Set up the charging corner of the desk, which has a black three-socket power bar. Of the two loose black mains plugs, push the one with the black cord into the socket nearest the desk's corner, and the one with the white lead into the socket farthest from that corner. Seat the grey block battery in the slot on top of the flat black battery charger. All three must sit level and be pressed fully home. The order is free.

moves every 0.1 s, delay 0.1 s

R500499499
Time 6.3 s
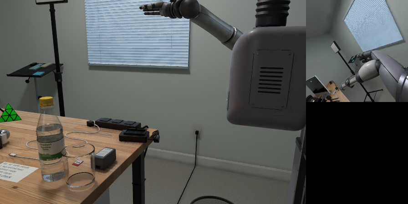C514 R493466502401504511511487599081t513490603i518589604m503590605r489590602e595506493

hold
Ri501500500r500491501
Rm501500500r500464495
Ri502500500m502500500r502446473
Rr502455456
Rr502478459
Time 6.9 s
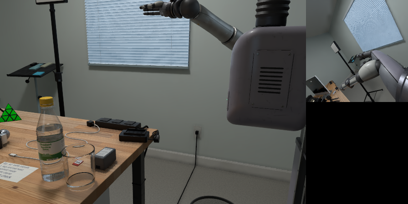C514 R493466502401504511511487599081t513490603i519589604m505590605r490544589e595506493

Rr501496477
hold
R499500499t500501500i500499500m500499500r500500497
R497503498502499499500t500509501i500488501m500491500
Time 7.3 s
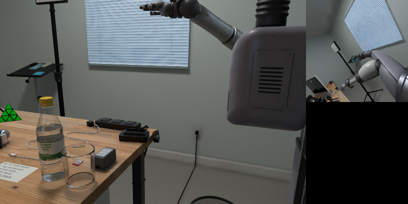C514 R493466502401504511511487599081t513489603i520589604m505590605r492533557e595506493

R495508498505497498500t500511501i500485501m500488500
R491515498509494496500t500514501i500487501m500488500
R488521498513491494500t500506500i500496500m500490500
R484526497517488492500t500505500i500497500m500495500
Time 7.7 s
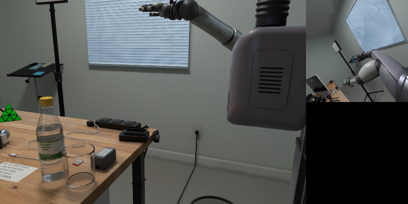C514 R492469501401506508507481598061t513502605i520574606m505577605r491533555e597508493

R482529497519487491500i500500499m500499500
R481532497520486490500t500513500i500494500m500496500r500500499
R481532497520486490500t500503500i500499500m500499500r500501500
R481533497520486490500t500511499i500494500m500493499r500501499
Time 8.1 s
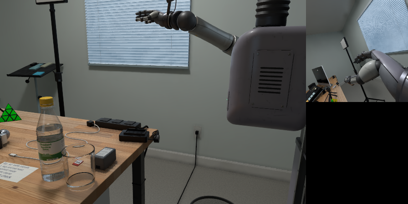C514 R486478501401515497491463592050t513509605i520571605m505573605r491533555e599513492

R481532496520486491500t500496500i500502500m500501500r500500501
R481533496520485491500m500501500
R480532496520485491500
R480532497520486490500
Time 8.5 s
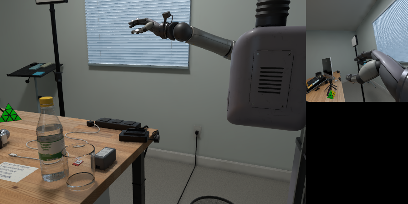C514 R481489500405527486473446580051t513508605i520571605m505572605r491534556e599514492

R480532496521486490500
R480532496521486490500t500499500
R480532496520486491500
R480532496520486491500
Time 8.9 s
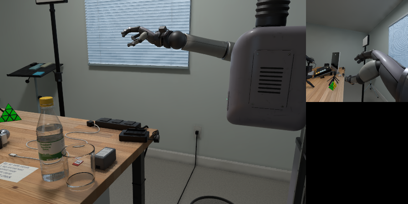C514 R475499498411540480456434561053t513507605i520572605m505572605r491534556e596511493

R480532496520486490500
R480533495520486490500
R480531495520486490500
R480531496521486491500e474466501
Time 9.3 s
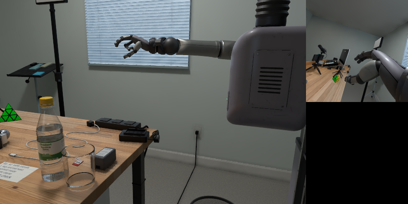C514 R469510497419554477442429539053t513506605i520572605m505572605r491534556e591506494

R480531496521486491500e470466500
R480531497521486491500e466469499
R480531496521486491500
R480533495520486490500
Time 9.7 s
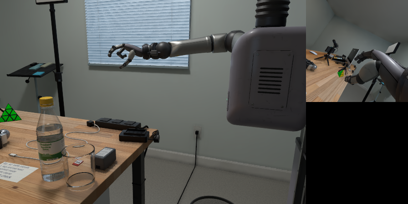C514 R463520497428566478431429513053t513506605i520572605m505572605r491534556e581496494

R480533494520486490500
R480533494520486490500
R480532494520486490500
R480532494521486490500
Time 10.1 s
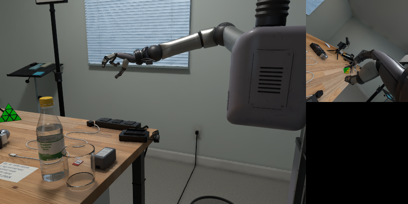C514 R457530495439577484423437488053t513506605i520572605m505572605r491534556e569490493

R480532494521486490500
R480532494521486490500
R480532494520486490500
R481533494520486491500
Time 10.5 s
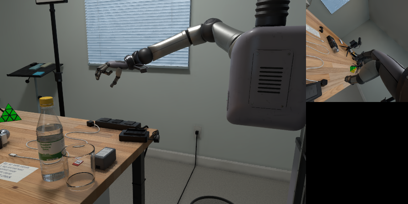C514 R451541494449586493421451464053t513506605i520572605m505572605r491534556e555488489

R481533494520486491500
R481533493520486491500
R480533493521486490500
R480534493521486490500
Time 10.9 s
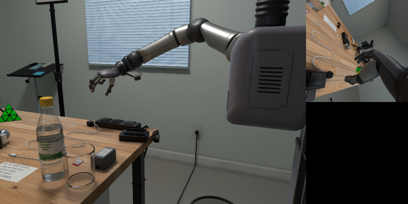C514 R445551493458591505424468443053t513506605i520572605m505572605r491534556e542490484

R480535493521486490500
R481535495519487491500
R483535495517488492500
R486532497513491494500
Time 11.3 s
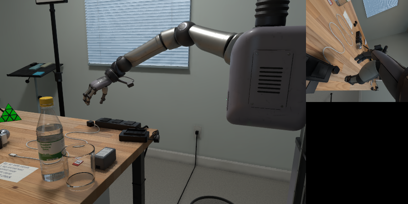C514 R439563492466592519431490428053t513506605i520572605m505572605r491534556e530495477

R490529498508494497500
R495522500
R498513500502499500500
hold
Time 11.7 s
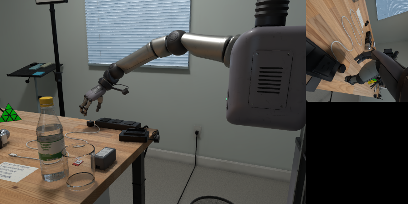C514 R436572492469591525436499423053t513506605i520572605m505572605r491534556e525502474

hold
hold
hold
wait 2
R501498498
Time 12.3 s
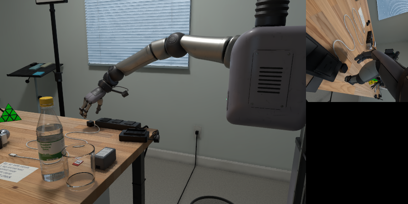C514 R436572492468591526436500423053t513506605i520572605m505572605r491534556e525502473

hold
hold
hold
R500500499i500499500m500499500
R499506500t500504500i500495500m500495500
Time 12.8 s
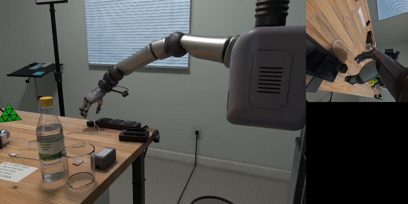C514 R436572492468591526436500423053t513506605i520572605m505572605r491534556e525502474

R497513501
R497519501500501500500t500504500i500495500m500495500
R497520501t500504500i500495500m500495500
R498518501t500504500i500495500m500495500
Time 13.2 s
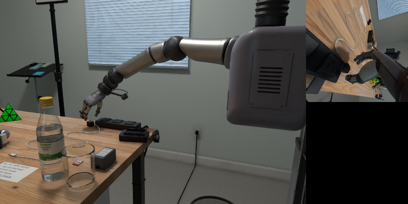C514 R435577493469591526436500423043t513511605i520566605m505566605r491534556e524507473

R498514501t500504500i500495500m500495500
R499509500t500504500i500495500m500495500
Rt500504500i500495500m500495500
Rt500505500i500495500m500495500
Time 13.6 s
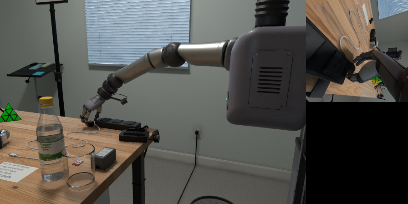C514 R435581493469591526435500424032t513515605i520560605m505560605r491534556e522511471

Rt500505500i500495500m500495500
Rt500505500i500495500m500495500
Rt500505500i500495500m500495500
Rt500505500i500494500m500495500
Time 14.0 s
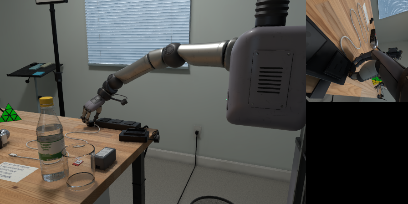C514 R435581493469591526435500424022t513520605i520555606m505555605r491534556e522511471

Rt500502500i500499500m500499500
Rt500510497i499496498m500497498r500500499
Rt501517495i499493497m500494497r500500497
Rt501521493i499490496m500491496
hold
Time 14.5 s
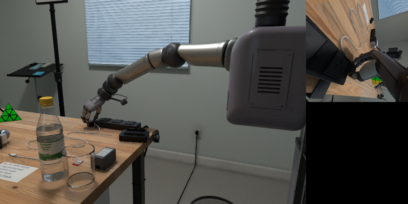C514 R435581493469591526435500424019t513522604i520554605m505554605r491534554e522511471

Rt502520494i498489497m499490496r500500498
Rr500500498
Rr500500498
hold
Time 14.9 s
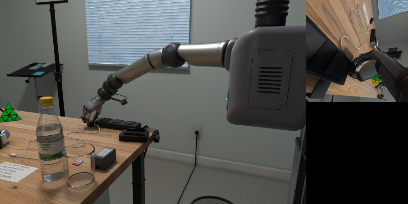C514 R435581493469591526435500424019t513522604i519553605m505553605r491534551e522511472

Rr500500498
hold
Re503506503
Rr500501498e505508505
Re505508506
Re505509506
R500499499
Rr500501499e505509506
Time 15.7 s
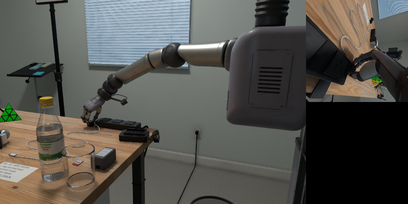C514 R435581493469591526435500424019t513522604i519553606m505553605r491535548e522511471

Re512516512
Re518528517
Re515529514
hold
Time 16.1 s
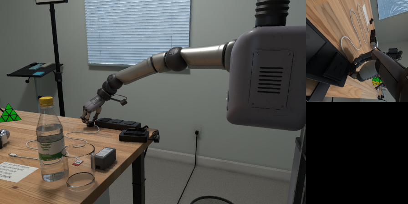C514 R434581492469592525436499423019t513522604i519553606m505553605r491536547e526518475

Re507519505
R501490502501501500500
R501479500
R502469498501506500500
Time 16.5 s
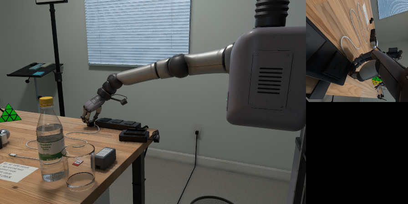C514 R435580493469591526435500424019t513522604i519553606m505553605r491536547e529521477

R503466494501513500500e518473518
R504471490500520500500e519470518
R505478488500524500500
R506483487499526500500
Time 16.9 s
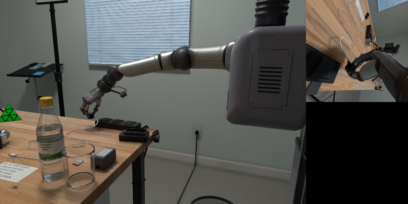C514 R435571492474591532424501436019t513522604i519553606m505553605r491536547e534512482

R506486487499527500500
R506488486499527500500
R507490486500527500500e493457487
R507492486500528500500e491460483
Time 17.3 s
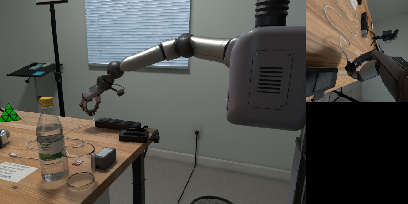C514 R437567488484591537409501459019t513522604i519553606m505553605r491536547e534499481

R508494486500528501500e491466482
R508494486500528501500
R508495485500528501500
R507497485500528501500
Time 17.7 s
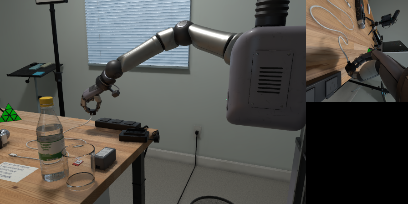C514 R440566484496591540401501487019t513522604i519553606m505553605r491536547e531490476

R507499485500528501500
R506502486500528501500
R506505486500528501500
R506506487500526500500
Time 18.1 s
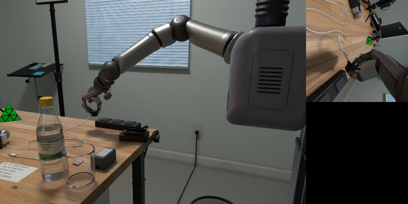C514 R443566480507592540401500517019t513522604i519553606m505553605r491536547e527488470

R506506488500523500500e486505486
R505505491500519500500
R504504493501515500500
R503502495501510500500
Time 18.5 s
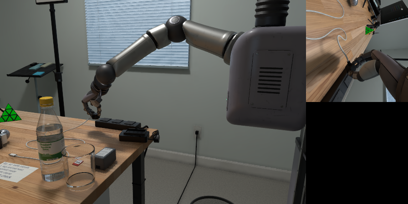C514 R444568477516591537408500538019t513522604i519553606m505553605r491536547e523489466

R502501496
hold
hold
hold
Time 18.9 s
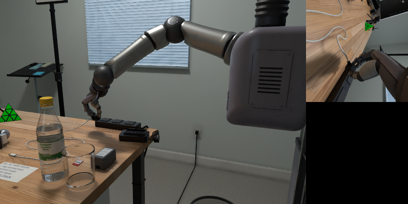C514 R445569476518591537410500543019t513522604i519553606m505553605r491536547e522489465

R502499505
R505500512t502527490i499485495m500488495r500501500
R508501519t502528489i498485494m500487494
R510502524t502530488i498484494m500486494
R510503526
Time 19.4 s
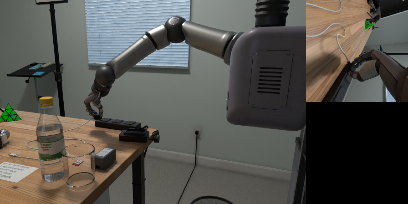C514 R446569481517591537409500542018t512522604i519553605m505553605r491536547e524489467

R511503527
R510503525
R509502521t505529488e511503513
R507501516
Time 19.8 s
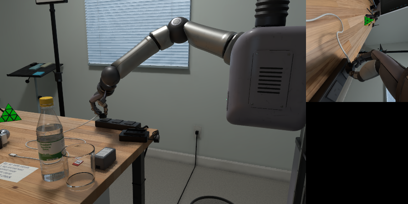C514 R449571489517591537409500543017t510523604i520553606m506553605r491537547e527490471

R505501511
R503502507t507528488i497483493m499485493
R502503503
R501504501
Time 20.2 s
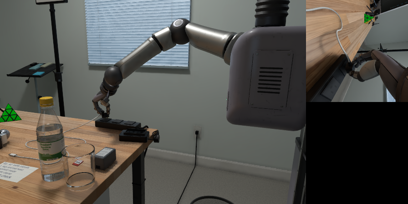C514 R451572492517591537409500542017t511523604i521553606m506553605r491537547e528491473

R501505499
R500506499
R500507498
R500510498t506529488
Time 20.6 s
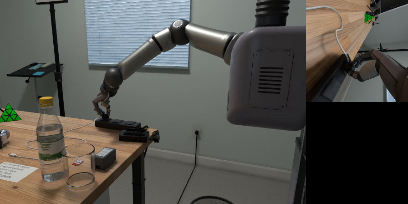C514 R451572492517591537409500542017t512523604i521553606m506552605r491537547e527491473

R501512499
R501514499
R501516499t507530488m499487495
R501516500t504530488i497486494
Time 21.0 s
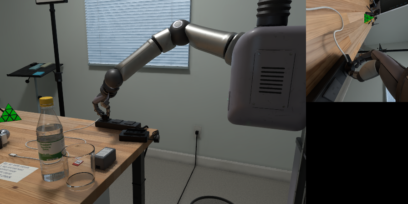C514 R450573492516591538409498542017t513521604i521552605m506551603r491537547e527492472

hold
hold
hold
R501509500t502517496i498493498m500494499
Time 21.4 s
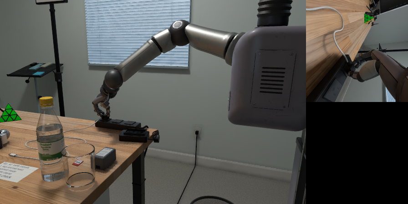C514 R450573492516591538410498543017t512521604i521551605m505551603r491537547e526492472

R501504499t500501500i500501500m500499500
R501501499t500499500i500502500m500501500
R501498499t500498500i500503500m500503501
R501496498t500497499i500504500m500505501
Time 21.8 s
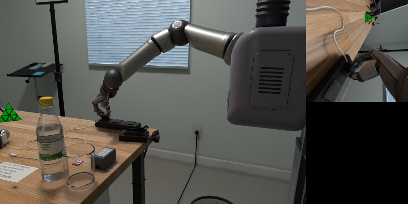C514 R450573492517591537409500542022t512518605i521553605m505552602r491537547e527492472

R500493498t500494499i500509500m501510502r500499502
R500485497t500487499i500517500m501521502r500499504
R500478493499500501500t500482500i500523500m500524502r500499504
R503474480496500504500t500486500m500517501r500499505
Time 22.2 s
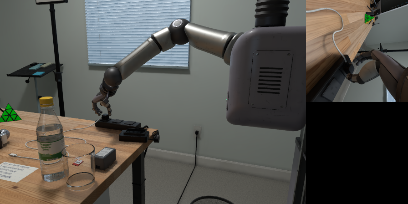C514 R450570492517591537409500542050t512507604i521569606m506571605r491535550e528490472

R507475465491500506500i499510500r500499504e516482507
R511480450485499508500m500503500r500499504
R514486441481499509500m500501500
R516492437478498509500
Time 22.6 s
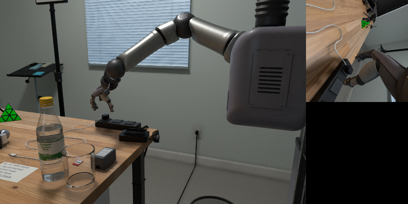C514 R452564479510596525409498542067t512499604i520579606m506579605r491534555e533484475

R517496436477498509500
R518498436477498509500
R518499435477498509500e514503512
R517499435477499509500e511507512
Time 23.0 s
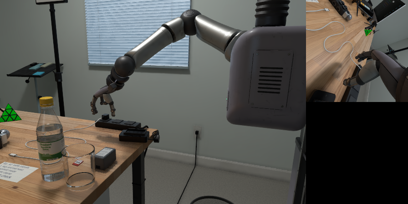C514 R457563459500600502408499540068t512499604i520579606m506579605r491534555e538482478

R517500435477499509500e509511512
R517500436477498509500e506514511
R517500436477498509500e503518510
R517502435477498509500
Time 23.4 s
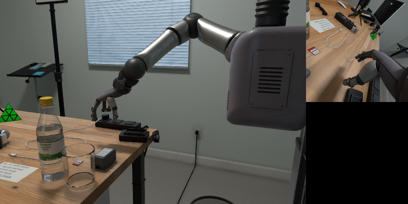C514 R462563438490597478408500539068t512499604i520579606m506579605r491534555e540486481

R517504436477498509500
R515507440479498508500
R512509448482499507500
R507514462487499505500
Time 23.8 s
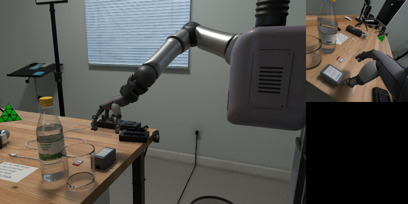C514 R466565419483588457407500537068t512499604i520579606m506579605r491534555e538495483

R503517476
R501514488
hold
hold
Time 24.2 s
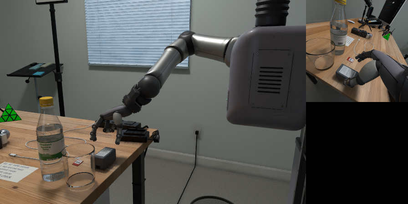C514 R467569413481585451407500537068t512499604i520579606m506579605r491534555e536501483

hold
hold
R500500499
hold
R500501499
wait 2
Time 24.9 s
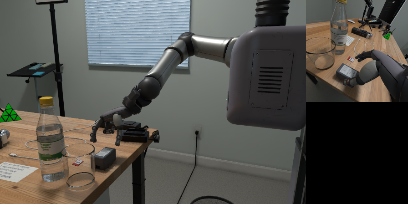C514 R467570413481585451407500537068t512499604i520579606m506579605r491534555e536502483

hold
hold
R499506497t501507501i500496500m500495500
R499513495501500500500
R498519493i500496500m500495500
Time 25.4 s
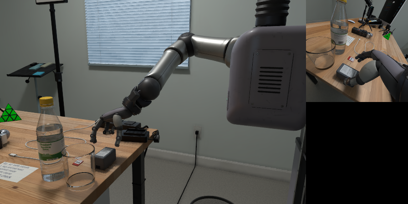C514 R467571413481585451407500537060t513503605i520577606m506576605r491534555e535503482

R498520493t500504500i500496500m500495500
R498518494i500496500m500495500
R499515496t500502500i500496500m500495500
R500510497t500503500i500496500m500495500
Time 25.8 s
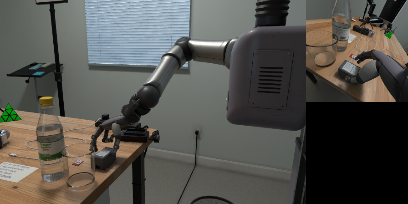C514 R466577411481585451407500537051t513507605i520572606m505570605r491534555e532507481

Rt500503500i500496500m500495500
Rt500503500i500496500m500495500
Rt500503500i500495500m500495500
Rt500504500i500495500m500495500
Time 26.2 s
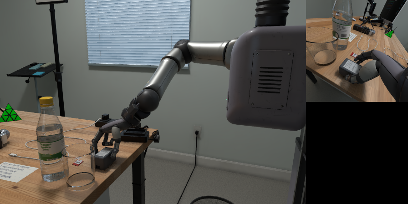C514 R466579411481585451407500537043t513510605i520567606m505564605r491534555e532508481

Ri500495500m500495500
Rt500504500i500495500m500495500
Rt500501500i500495500m500499500
Rt500500499i500494500
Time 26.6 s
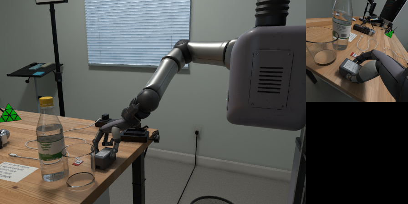C514 R466579411481585452407500537036t513512605i520561606m505561606r491534555e532508481

Ri500494500
Rt500508499i500497499m500495499
Rt501523496i499492498m499489497r500500498
Rt503534490i498487495m499485494
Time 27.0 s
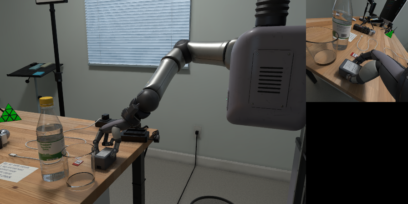C514 R466579411481585452407500537034t512513604i520559605m505559605r491534555e532509481

R500499499t504535488i498485495m499484493r500500498
Rt504535488i498483495m500482493r500500498
Rr500500498
Rt503534488r500500498
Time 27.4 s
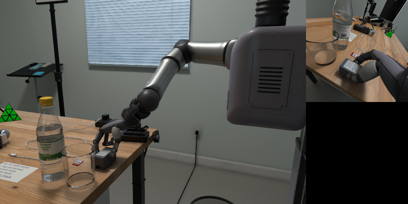C514 R466579411481585452407500537032t513515604i519559605m506559605r491534552e532508481

Rr500500498
hold
R500498499r500500498
hold
hold
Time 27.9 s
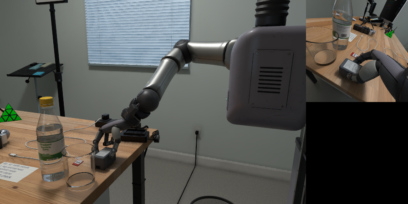C514 R466579411481585452407500537032t513515604i519559605m506559606r492534550e532508481

Rm498482492r500501498
hold
hold
R501488500
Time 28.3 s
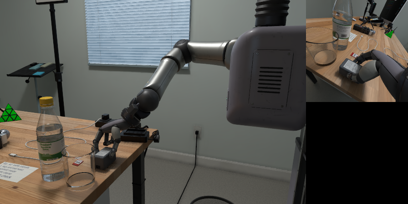C514 R466578411481585452407500537032t513515604i519559605m505559605r491535548e532508481

R503477504500502500500i499482494r500501499
R509468518501507501500
R516466533502514501500
R523471547502520502500
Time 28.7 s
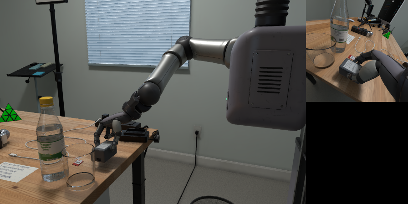C514 R468571415478586453409499542032t513515604i520559605m505559605r491536547e536504484

R526478553502523502500
R525485550503525503500
R521490542503526503500
R517493533503526503500
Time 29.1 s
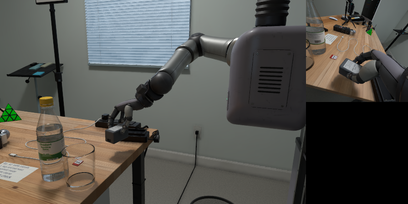C514 R475565431465586463423496563032t513515604i520559605m505559605r491536547e548502490

R514495526503527503500
R512496522503527503500
R511496521503527503500
R511496520503526503500
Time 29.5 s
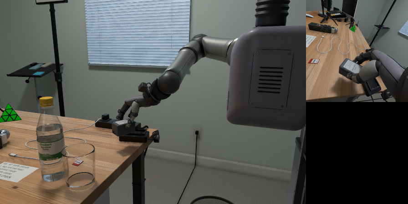C514 R478564439453585477444491582032t513515604i520559605m505559605r491536547e549503490

R511496520503526503500
R511496520503526502500
R511497519503526502500
R510497519503526503500
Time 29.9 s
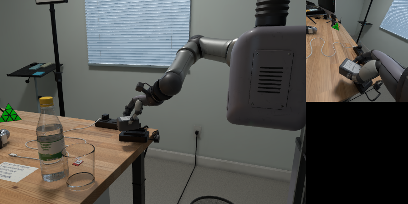C514 R481563447447584493469488594032t513514604i520559605m505559605r491536547e545504489

R510497518503527503500
R509496517503527503500
R508496515503526503500e487511494
R507499513503523502500e490520495
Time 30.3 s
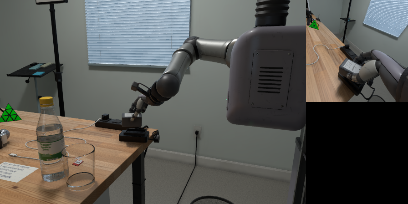C514 R484563453445583511497485599032t513514604i520559605m505559605r491536547e541506487

R505502511502518502500
R503509508501512501500e498523498
R501513505501507501500e500521500
R500512502e501519500
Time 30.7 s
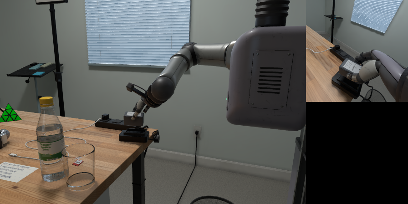C514 R485565456446582521513483598032t513514604i520559605m505559605r491536547e539513486

Re501512500
hold
hold
hold
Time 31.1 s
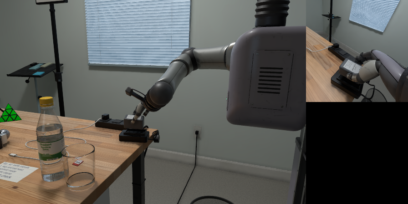C514 R485567457446581522515483597032t513514604i520559605m505559605r491536547e540516486

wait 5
R501500500494500501500
R501500501487500502500
R502501503481500504500e529501515
R502501503478501505500
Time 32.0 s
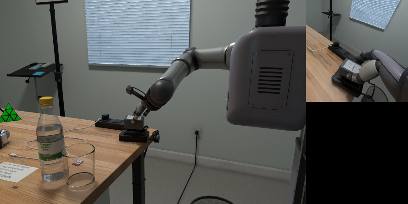C514 R485567457445582514515493599032t513514604i520559605m505559605r491536547e544516488

R503501503479501505500
R502500502482500504500
R501500501488500503500
hold
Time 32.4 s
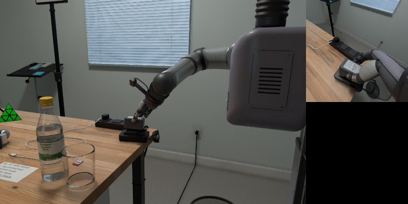C514 R486568458441581498515514598032t513514604i520559605m505559605r491536547e553516492

hold
hold
hold
R500501499500500499500e500505499
R500504499500501499500e499506499
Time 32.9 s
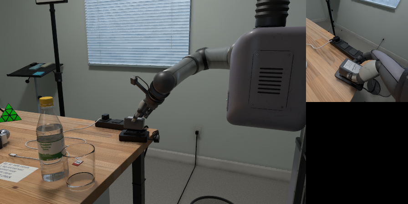C514 R486568458441580496515516598032t513514604i520559605m505559605r491536547e554516492

R500506499e500509499
R501507499
R503505501
R505503502
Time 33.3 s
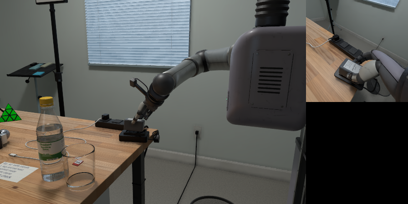C514 R486570458441581497516516597032t513514604i520559605m505559605r491536547e554518492

R506501503501500499500
R505500502502500499500
R502501499506500497500
R500501497509500495500
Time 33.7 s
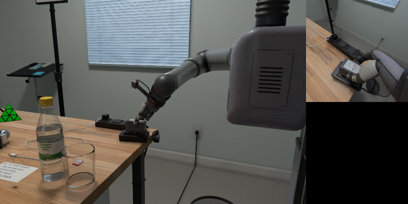C514 R487571459442582498516514598032t513514604i520559605m505559605r491536547e555518492

R498503495511500494500
R498505494511500494500
R498506495508500496500
R499506497
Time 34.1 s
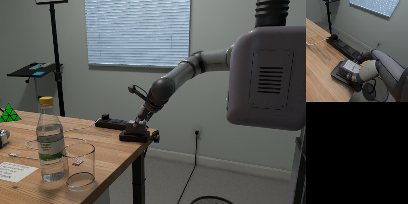C514 R487572458447585507517502599032t513514604i520559605m505559605r491536547e548519490

R500506498
R501508499
R500510499
R500511499500500499500
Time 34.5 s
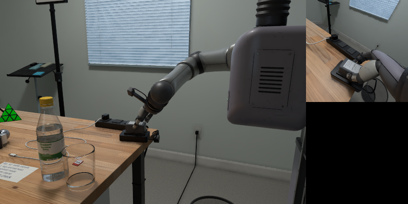C514 R487573458447584509517500599032t514514604i521559605m505559605r491536547e547520489

R500511499
hold
hold
R500507499t501527493i498487497m499487496
R500503499t500509499i499496499m500495499
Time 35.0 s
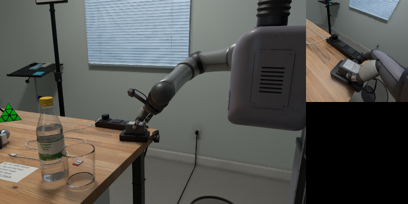C514 R487573458447584510517499599032t515514604i521559605m506559605r491536547e547520489

R500501499t500499500i500501500m500501500
R500499499t500498500i500502500m500502500
R500497499t499497500i500503500m500503500
R500495499t499496500i500504500m500504500
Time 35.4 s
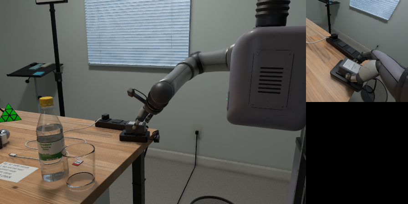C514 R487573458448585509517500599037t515512605i521561605m506561605r491536547e547520489

R500490499t499491500i499512500m500511500r500498504
R500486499501500501500t499493500m499511500r500499504
R500488499t499496500r500499504
R501492499t499499500r500499505
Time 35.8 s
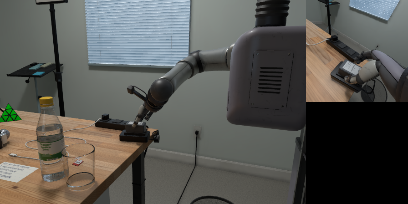C514 R487570458448585509517500599055t514504605i520572606m505572605r492535550e547518489

hold
Rr500499504
Rt499501500r500500502
hold
R500499499
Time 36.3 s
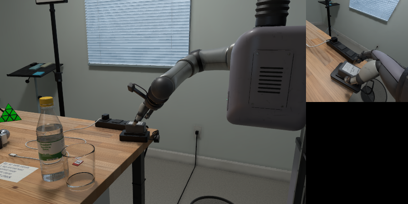C514 R487569458447585509517499599056t513505605i520573605m505573605r492534555e547518490

R500495499e501499500
R500487499e501491500
R500477499e501481500
R500468499e501472500
R500463499e501467501
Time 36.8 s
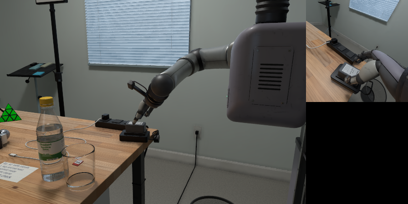C514 R487565458447584509517499599056t513505605i520573605m505573605r492534555e547513490

R500465499e501468500
R500468499e500469500
R500475499e500472499
hold
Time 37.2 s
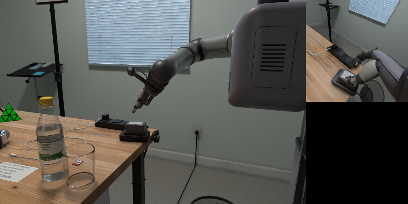C514 R487554458447585509517500599056t513505605i520573605m505573605r492534555e547504490

hold
R500498499
hold
hold
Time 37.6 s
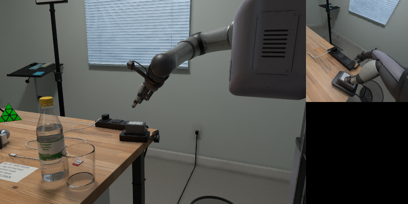C514 R487552458447585509517500599056t513505605i520573605m505573605r492534555e547501490

R504500501496499501500m500499500
R508501504492498501500t500509500i499496500m500495499r500500499
R514504508486497502500t500502500i500497500m500497500r500500501
R519506511482496502500t500508500i500496500m500496500r500500499
R523507512478495503500t501520497i499489499m500490499r500500498
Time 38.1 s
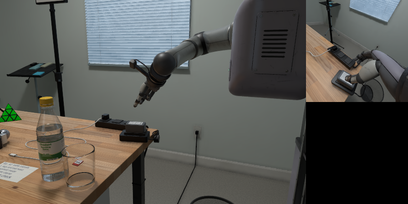C514 R490553459446584501515509599048t513509605i520570605m505570605r492534555e557500493

R525508513476494503500t500499500i500499500m501500500r500500501
R526508513475494503500i500502500m500503500r500500501
R526508513474494503500
R526508513474494503500
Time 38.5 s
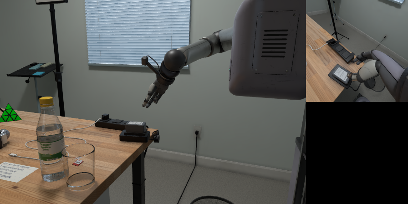C514 R497555463445580477509533594044t513512605i520568605m505569605r492534555e579498496

R525508513474494504500
R525508514474495504500
R525509514474495504500
R525509514474495504500
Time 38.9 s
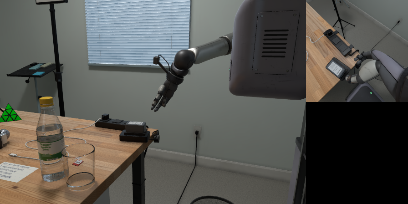C514 R505558466444568452502558581049t512509605i520569605m505570605r492534556e599495492

R525509514474494504500
R524509514474494504500
R524510514474495504500
R524510514474495504500
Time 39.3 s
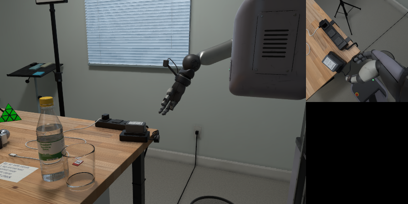C514 R513561470446550432495578562049t512509605i520570605m505570605r492534556e609494488

R523511513475496505500
R520516510481501507500
R516523505488508508500
R511529500497516508500
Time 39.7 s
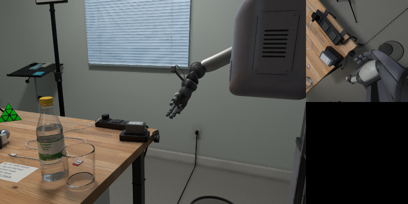C514 R520564473445529421489591541049t512509605i520570605m505570605r492534556e613494486

R507530497503520507500
R503524496505518505500
R501516496505513504500
R500511497504509502500
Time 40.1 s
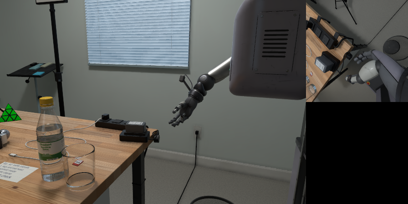C514 R522573473430525433490589544049t512509605i520570605m505570605r492534556e613494485

R499509498504508501500
R499507497503507502500
R498505496502506503500
R498506496502506503500
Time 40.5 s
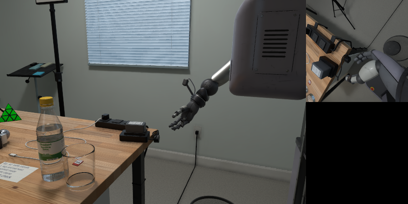C514 R522576473424526441492587548049t512509605i520570605m505570605r492534556e611493487

R498512495504510503500
R498520494507516503500
R498529493510521503500
R499533494511524503500e475532509
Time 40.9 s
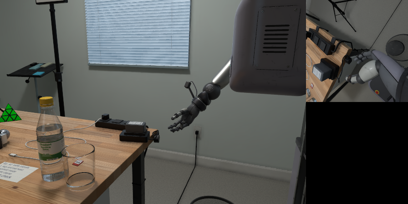C514 R520579472417523450493585552049t512509605i520570605m505570605r492534556e603492491

R497530494511523503500e477537506
R494524493509521504500e479539503
R492518493508517504500
R491513494506514503500
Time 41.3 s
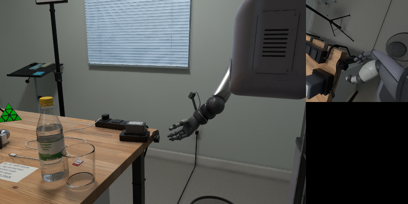C514 R519588471407524473503579561049t512509605i520570605m505570605r492534556e596504492

R493508495504510502500
R495504497
hold
hold
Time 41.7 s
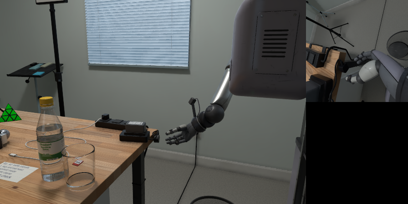C514 R517591470404523484508577564049t512509605i520570605m505570605r492534556e593509492

hold
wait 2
R495500500499501500500t500505500i500496500m500495500
R490501500498502499500t501508499m500496500r500500499
R485502500497504499500t500503500i500497500m500497500r501500500
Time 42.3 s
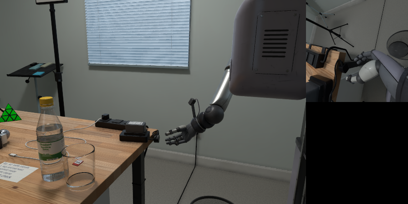C514 R516591470404523485509577563042t513512605i520567605m505567605r492534555e592509492

R482502500497504499500t500509499i500495500m500496500r500500499
R482502500497504499500t500499500i500499500m500499500r500500501
R483502500t500499500
R486502500
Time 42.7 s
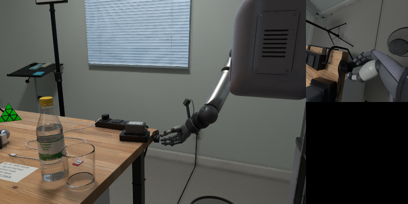C514 R511592471404524488512579560037t513515604i520564605m505565605r492534556e589512492

R489501500i500501500
R493500500
hold
hold
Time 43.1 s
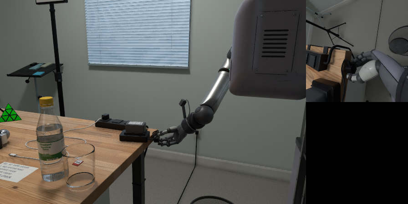C514 R508592471404524488513579560039t513514604i520565605m505565605r492534556e588513492

hold
Rt500504500i500496500m500496500
R499500499t500505500i500495500m500495500
Rt500505500i500495500
Rt500504500i500495500m500495500
Rt500504500i500495500m500495500
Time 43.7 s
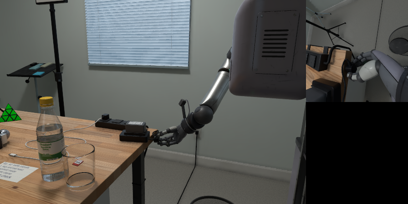C514 R508593471404524488513579560030t513518604i520560605m505561605r492534556e588513492

Rt500504500i500495500
Rt500504500i500495500m500495500
Rt500504500i500495500m500495500
Rt500499500i500498500m500498500
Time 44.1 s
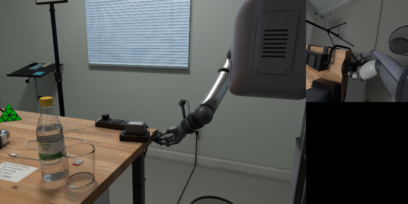C514 R508593471404524489513579560022t513521605i520555606m505556605r492534556e588513492

Rt500508498i500497499m500498499r500500499
Rt501516495i499494497m500495497r500500497
Rt502522493i499491497m500492497
Rm500492497
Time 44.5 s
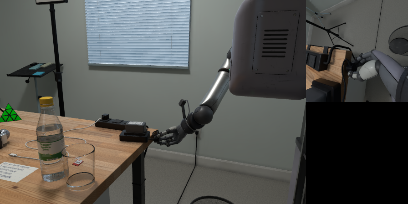C514 R508593471404524489513579560019t513522604i520554605m505555605r492534554e588513492

Ri498490497m500491497r500500498
Ri498489497r500500498
Rm499491496r500500498
hold
Rr500500498
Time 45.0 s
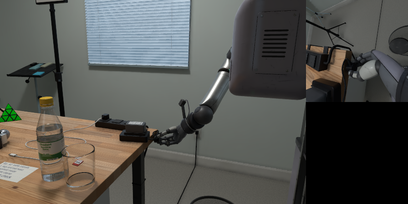C514 R508593471404524488513579560019t513523604i520554605m505555605r492534551e588513492

hold
hold
R500495500503497498500r500501498
R501490500506493496500
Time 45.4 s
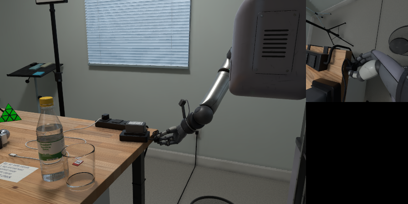C514 R508592471404524488513579560019t513523604i520554605m505555605r492534549e588513492

R503484500510488493500
R504480500513485491500
R504477500515483489500r500501499
R502477500516482489500
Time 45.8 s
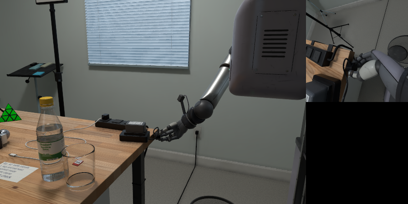C514 R509588471409534479510570571019t513523604i520554605m505555605r492535548e591507493

R498479501516482489500
R495481502516481489500
R492483503516481489500
R490484503517481489500
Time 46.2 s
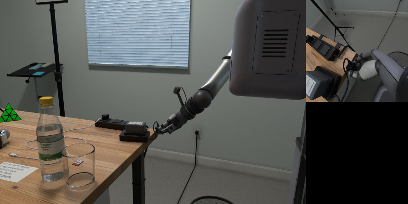C514 R509582471419549469503556583019t513523604i520554605m505555605r492536547e594502493

R489484503517481489500
R488484503517481489500
R488485503516481488500
R488485503516482488500
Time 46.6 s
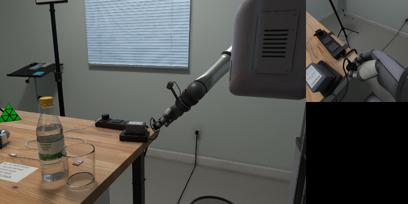C514 R506578472432564464491541591019t513523604i520554605m505555605r492536547e594501493

R488485503516482488500
R488485503517481489500
R488486502517481489500
R487486502517481489500
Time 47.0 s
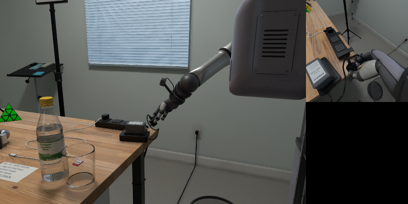C514 R503574473448578465477527594019t513523604i520554605m505555605r492536547e592500494

R486488502516482488500
R484490502516482488500
R483492502516481488500e483508502
R482492502516481488500
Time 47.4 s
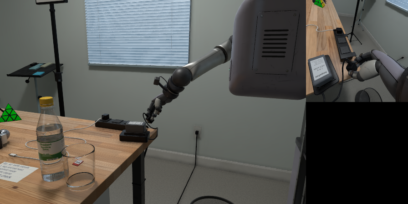C514 R499571475465589471462515591019t513523604i520554605m505555605r492536547e587501495

R482493501516481488500
R481493501517482489500
R481493500517482489500
R481493501517482489500
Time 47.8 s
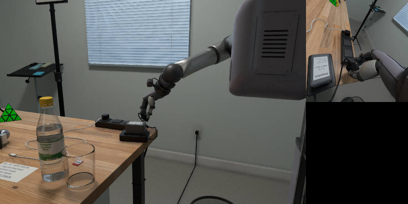C514 R494569476482597482446506584019t513523604i520554605m505555605r492536547e580504495

R482494500516482489500
R482494501516482489500
R481495500516481489500
R481497499516481488500
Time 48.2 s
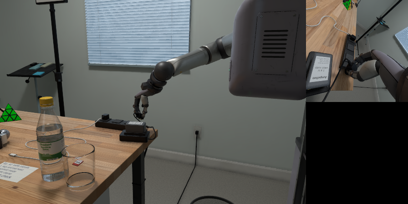C514 R489568476496600496431500572019t513523604i520554605m505555605r492536547e572505495

R480499499517481488500
R479501498517482488500
R479502498517482489500
R479503497516482489500
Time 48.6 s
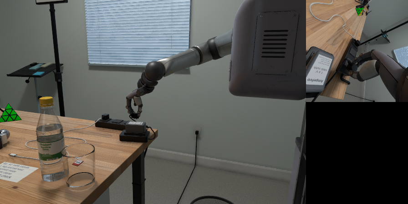C514 R483568477508599514418498557019t513523604i520554605m505555605r492536547e563506494

R481503498515483490500
R483503498513485491500e478504493
R486502498510488493500
R490501498508491495500
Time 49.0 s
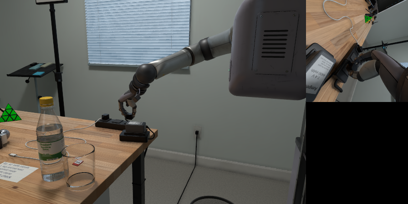C514 R477569477514594530409500542019t513523604i520554605m505555605r492536547e555507492

R493500499
hold
R498499499501499499500
hold
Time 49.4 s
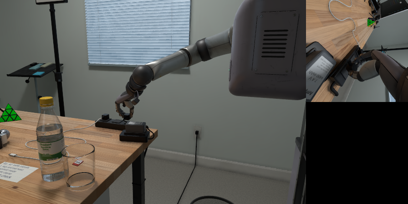C514 R476569477515593535407501537019t513523604i520554605m505555605r492536547e553507491

hold
hold
R502502503500502500500t502523492i498488495m500490496
R503504507500504500500t503527489i498485494m500488495
R505506510500505500500t503528489
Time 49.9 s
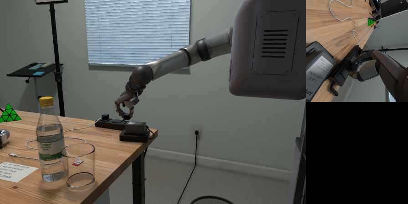C514 R476570478516592535408501538018t512523604i520553605m505554605r492536547e553507491

R505507511500505500500
R504506509500504501500
R503505508500504500500
R502504505
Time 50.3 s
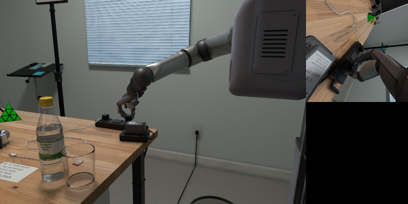C514 R477572481517593534410501543018t511523604i520553605m505555605r492536547e555507491

R501505502
R501506500t505529489
R500506499
R500506499
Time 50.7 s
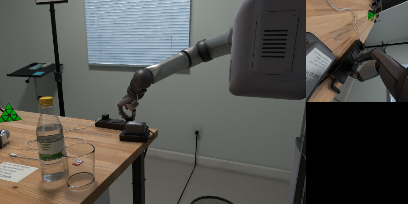C514 R478574482518593533410502544018t512523604i520553605m505555605r492536547e554508491

R500507499
R500509499
R500511499
R500513499t506529488
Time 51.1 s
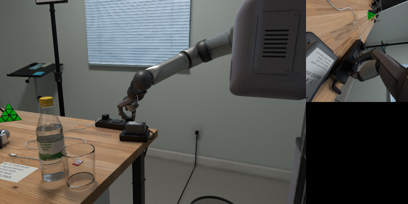C514 R478575482517593534410501544018t510523604i520552605m505554604r492536547e554508491

R500515499
R501515499t506529488i498487496m500488495
hold
hold
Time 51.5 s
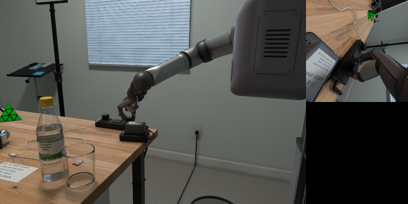C514 R478575481517592534410500544018t509522604i520552605m505554604r492536547e553508491

hold
R501508500t504515496i499494498m500494498
R501504500t501500500i500499500m500499500
R500501500t500498500i500501500m500501500e502503500
R500498499t500497500i500503500m500503500
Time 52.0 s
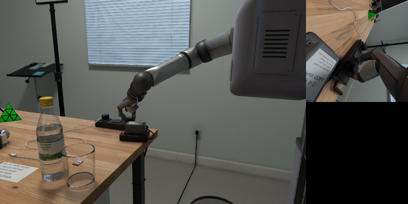C514 R477576482518593534410501544021t508520604i519552605m505554604r492536547e554508491

R501497499t501497500i500505500m500504500
R501494499t502494500i500510501m500509501r500499502
R500485498501500501500t503487500i500518500m500516501r500499504
R501476497t503489500i500515500m500513501r500499504
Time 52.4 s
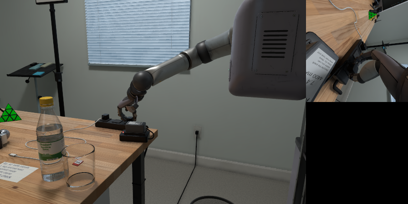C514 R478574482518593533410501544036t510514604i519562605m506563605r492535549e554509491

R508464493r500499505
R517457489501500501500r500499504
R524455486t501499500r500499504
R528458485r500500502
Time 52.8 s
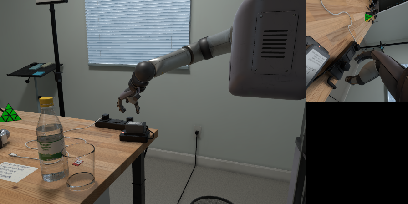C514 R481563479516592534410500544052t512506604i519572605m506571605r492534554e558504493

R526466486
R521474488
R514484492
Re506502501
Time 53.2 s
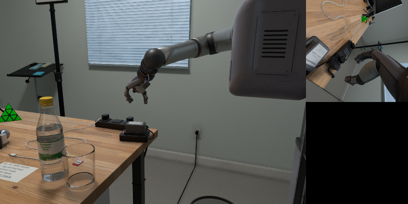C514 R488554476516592535410499544053t512506604i519572605m506571605r492534555e563500495

hold
hold
R500499499
hold
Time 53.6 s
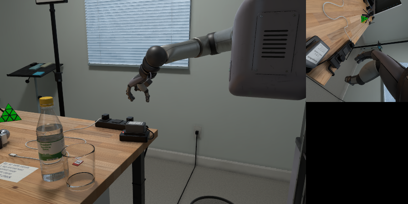C514 R489553475517592534410500544053t512506604i519572605m506571605r492534555e563501495

hold
hold
hold
hold
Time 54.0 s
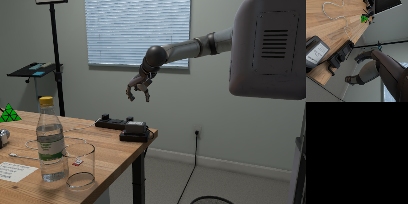C514 R489553475517592535410500544053t512506604i519572605m506571605r492534555e563501495

hold
hold
hold
hold
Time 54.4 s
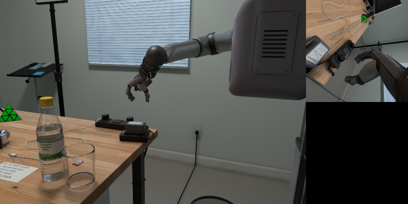C514 R489553475517592535410500544053t512506604i519572605m506571605r492534555e563501495

done
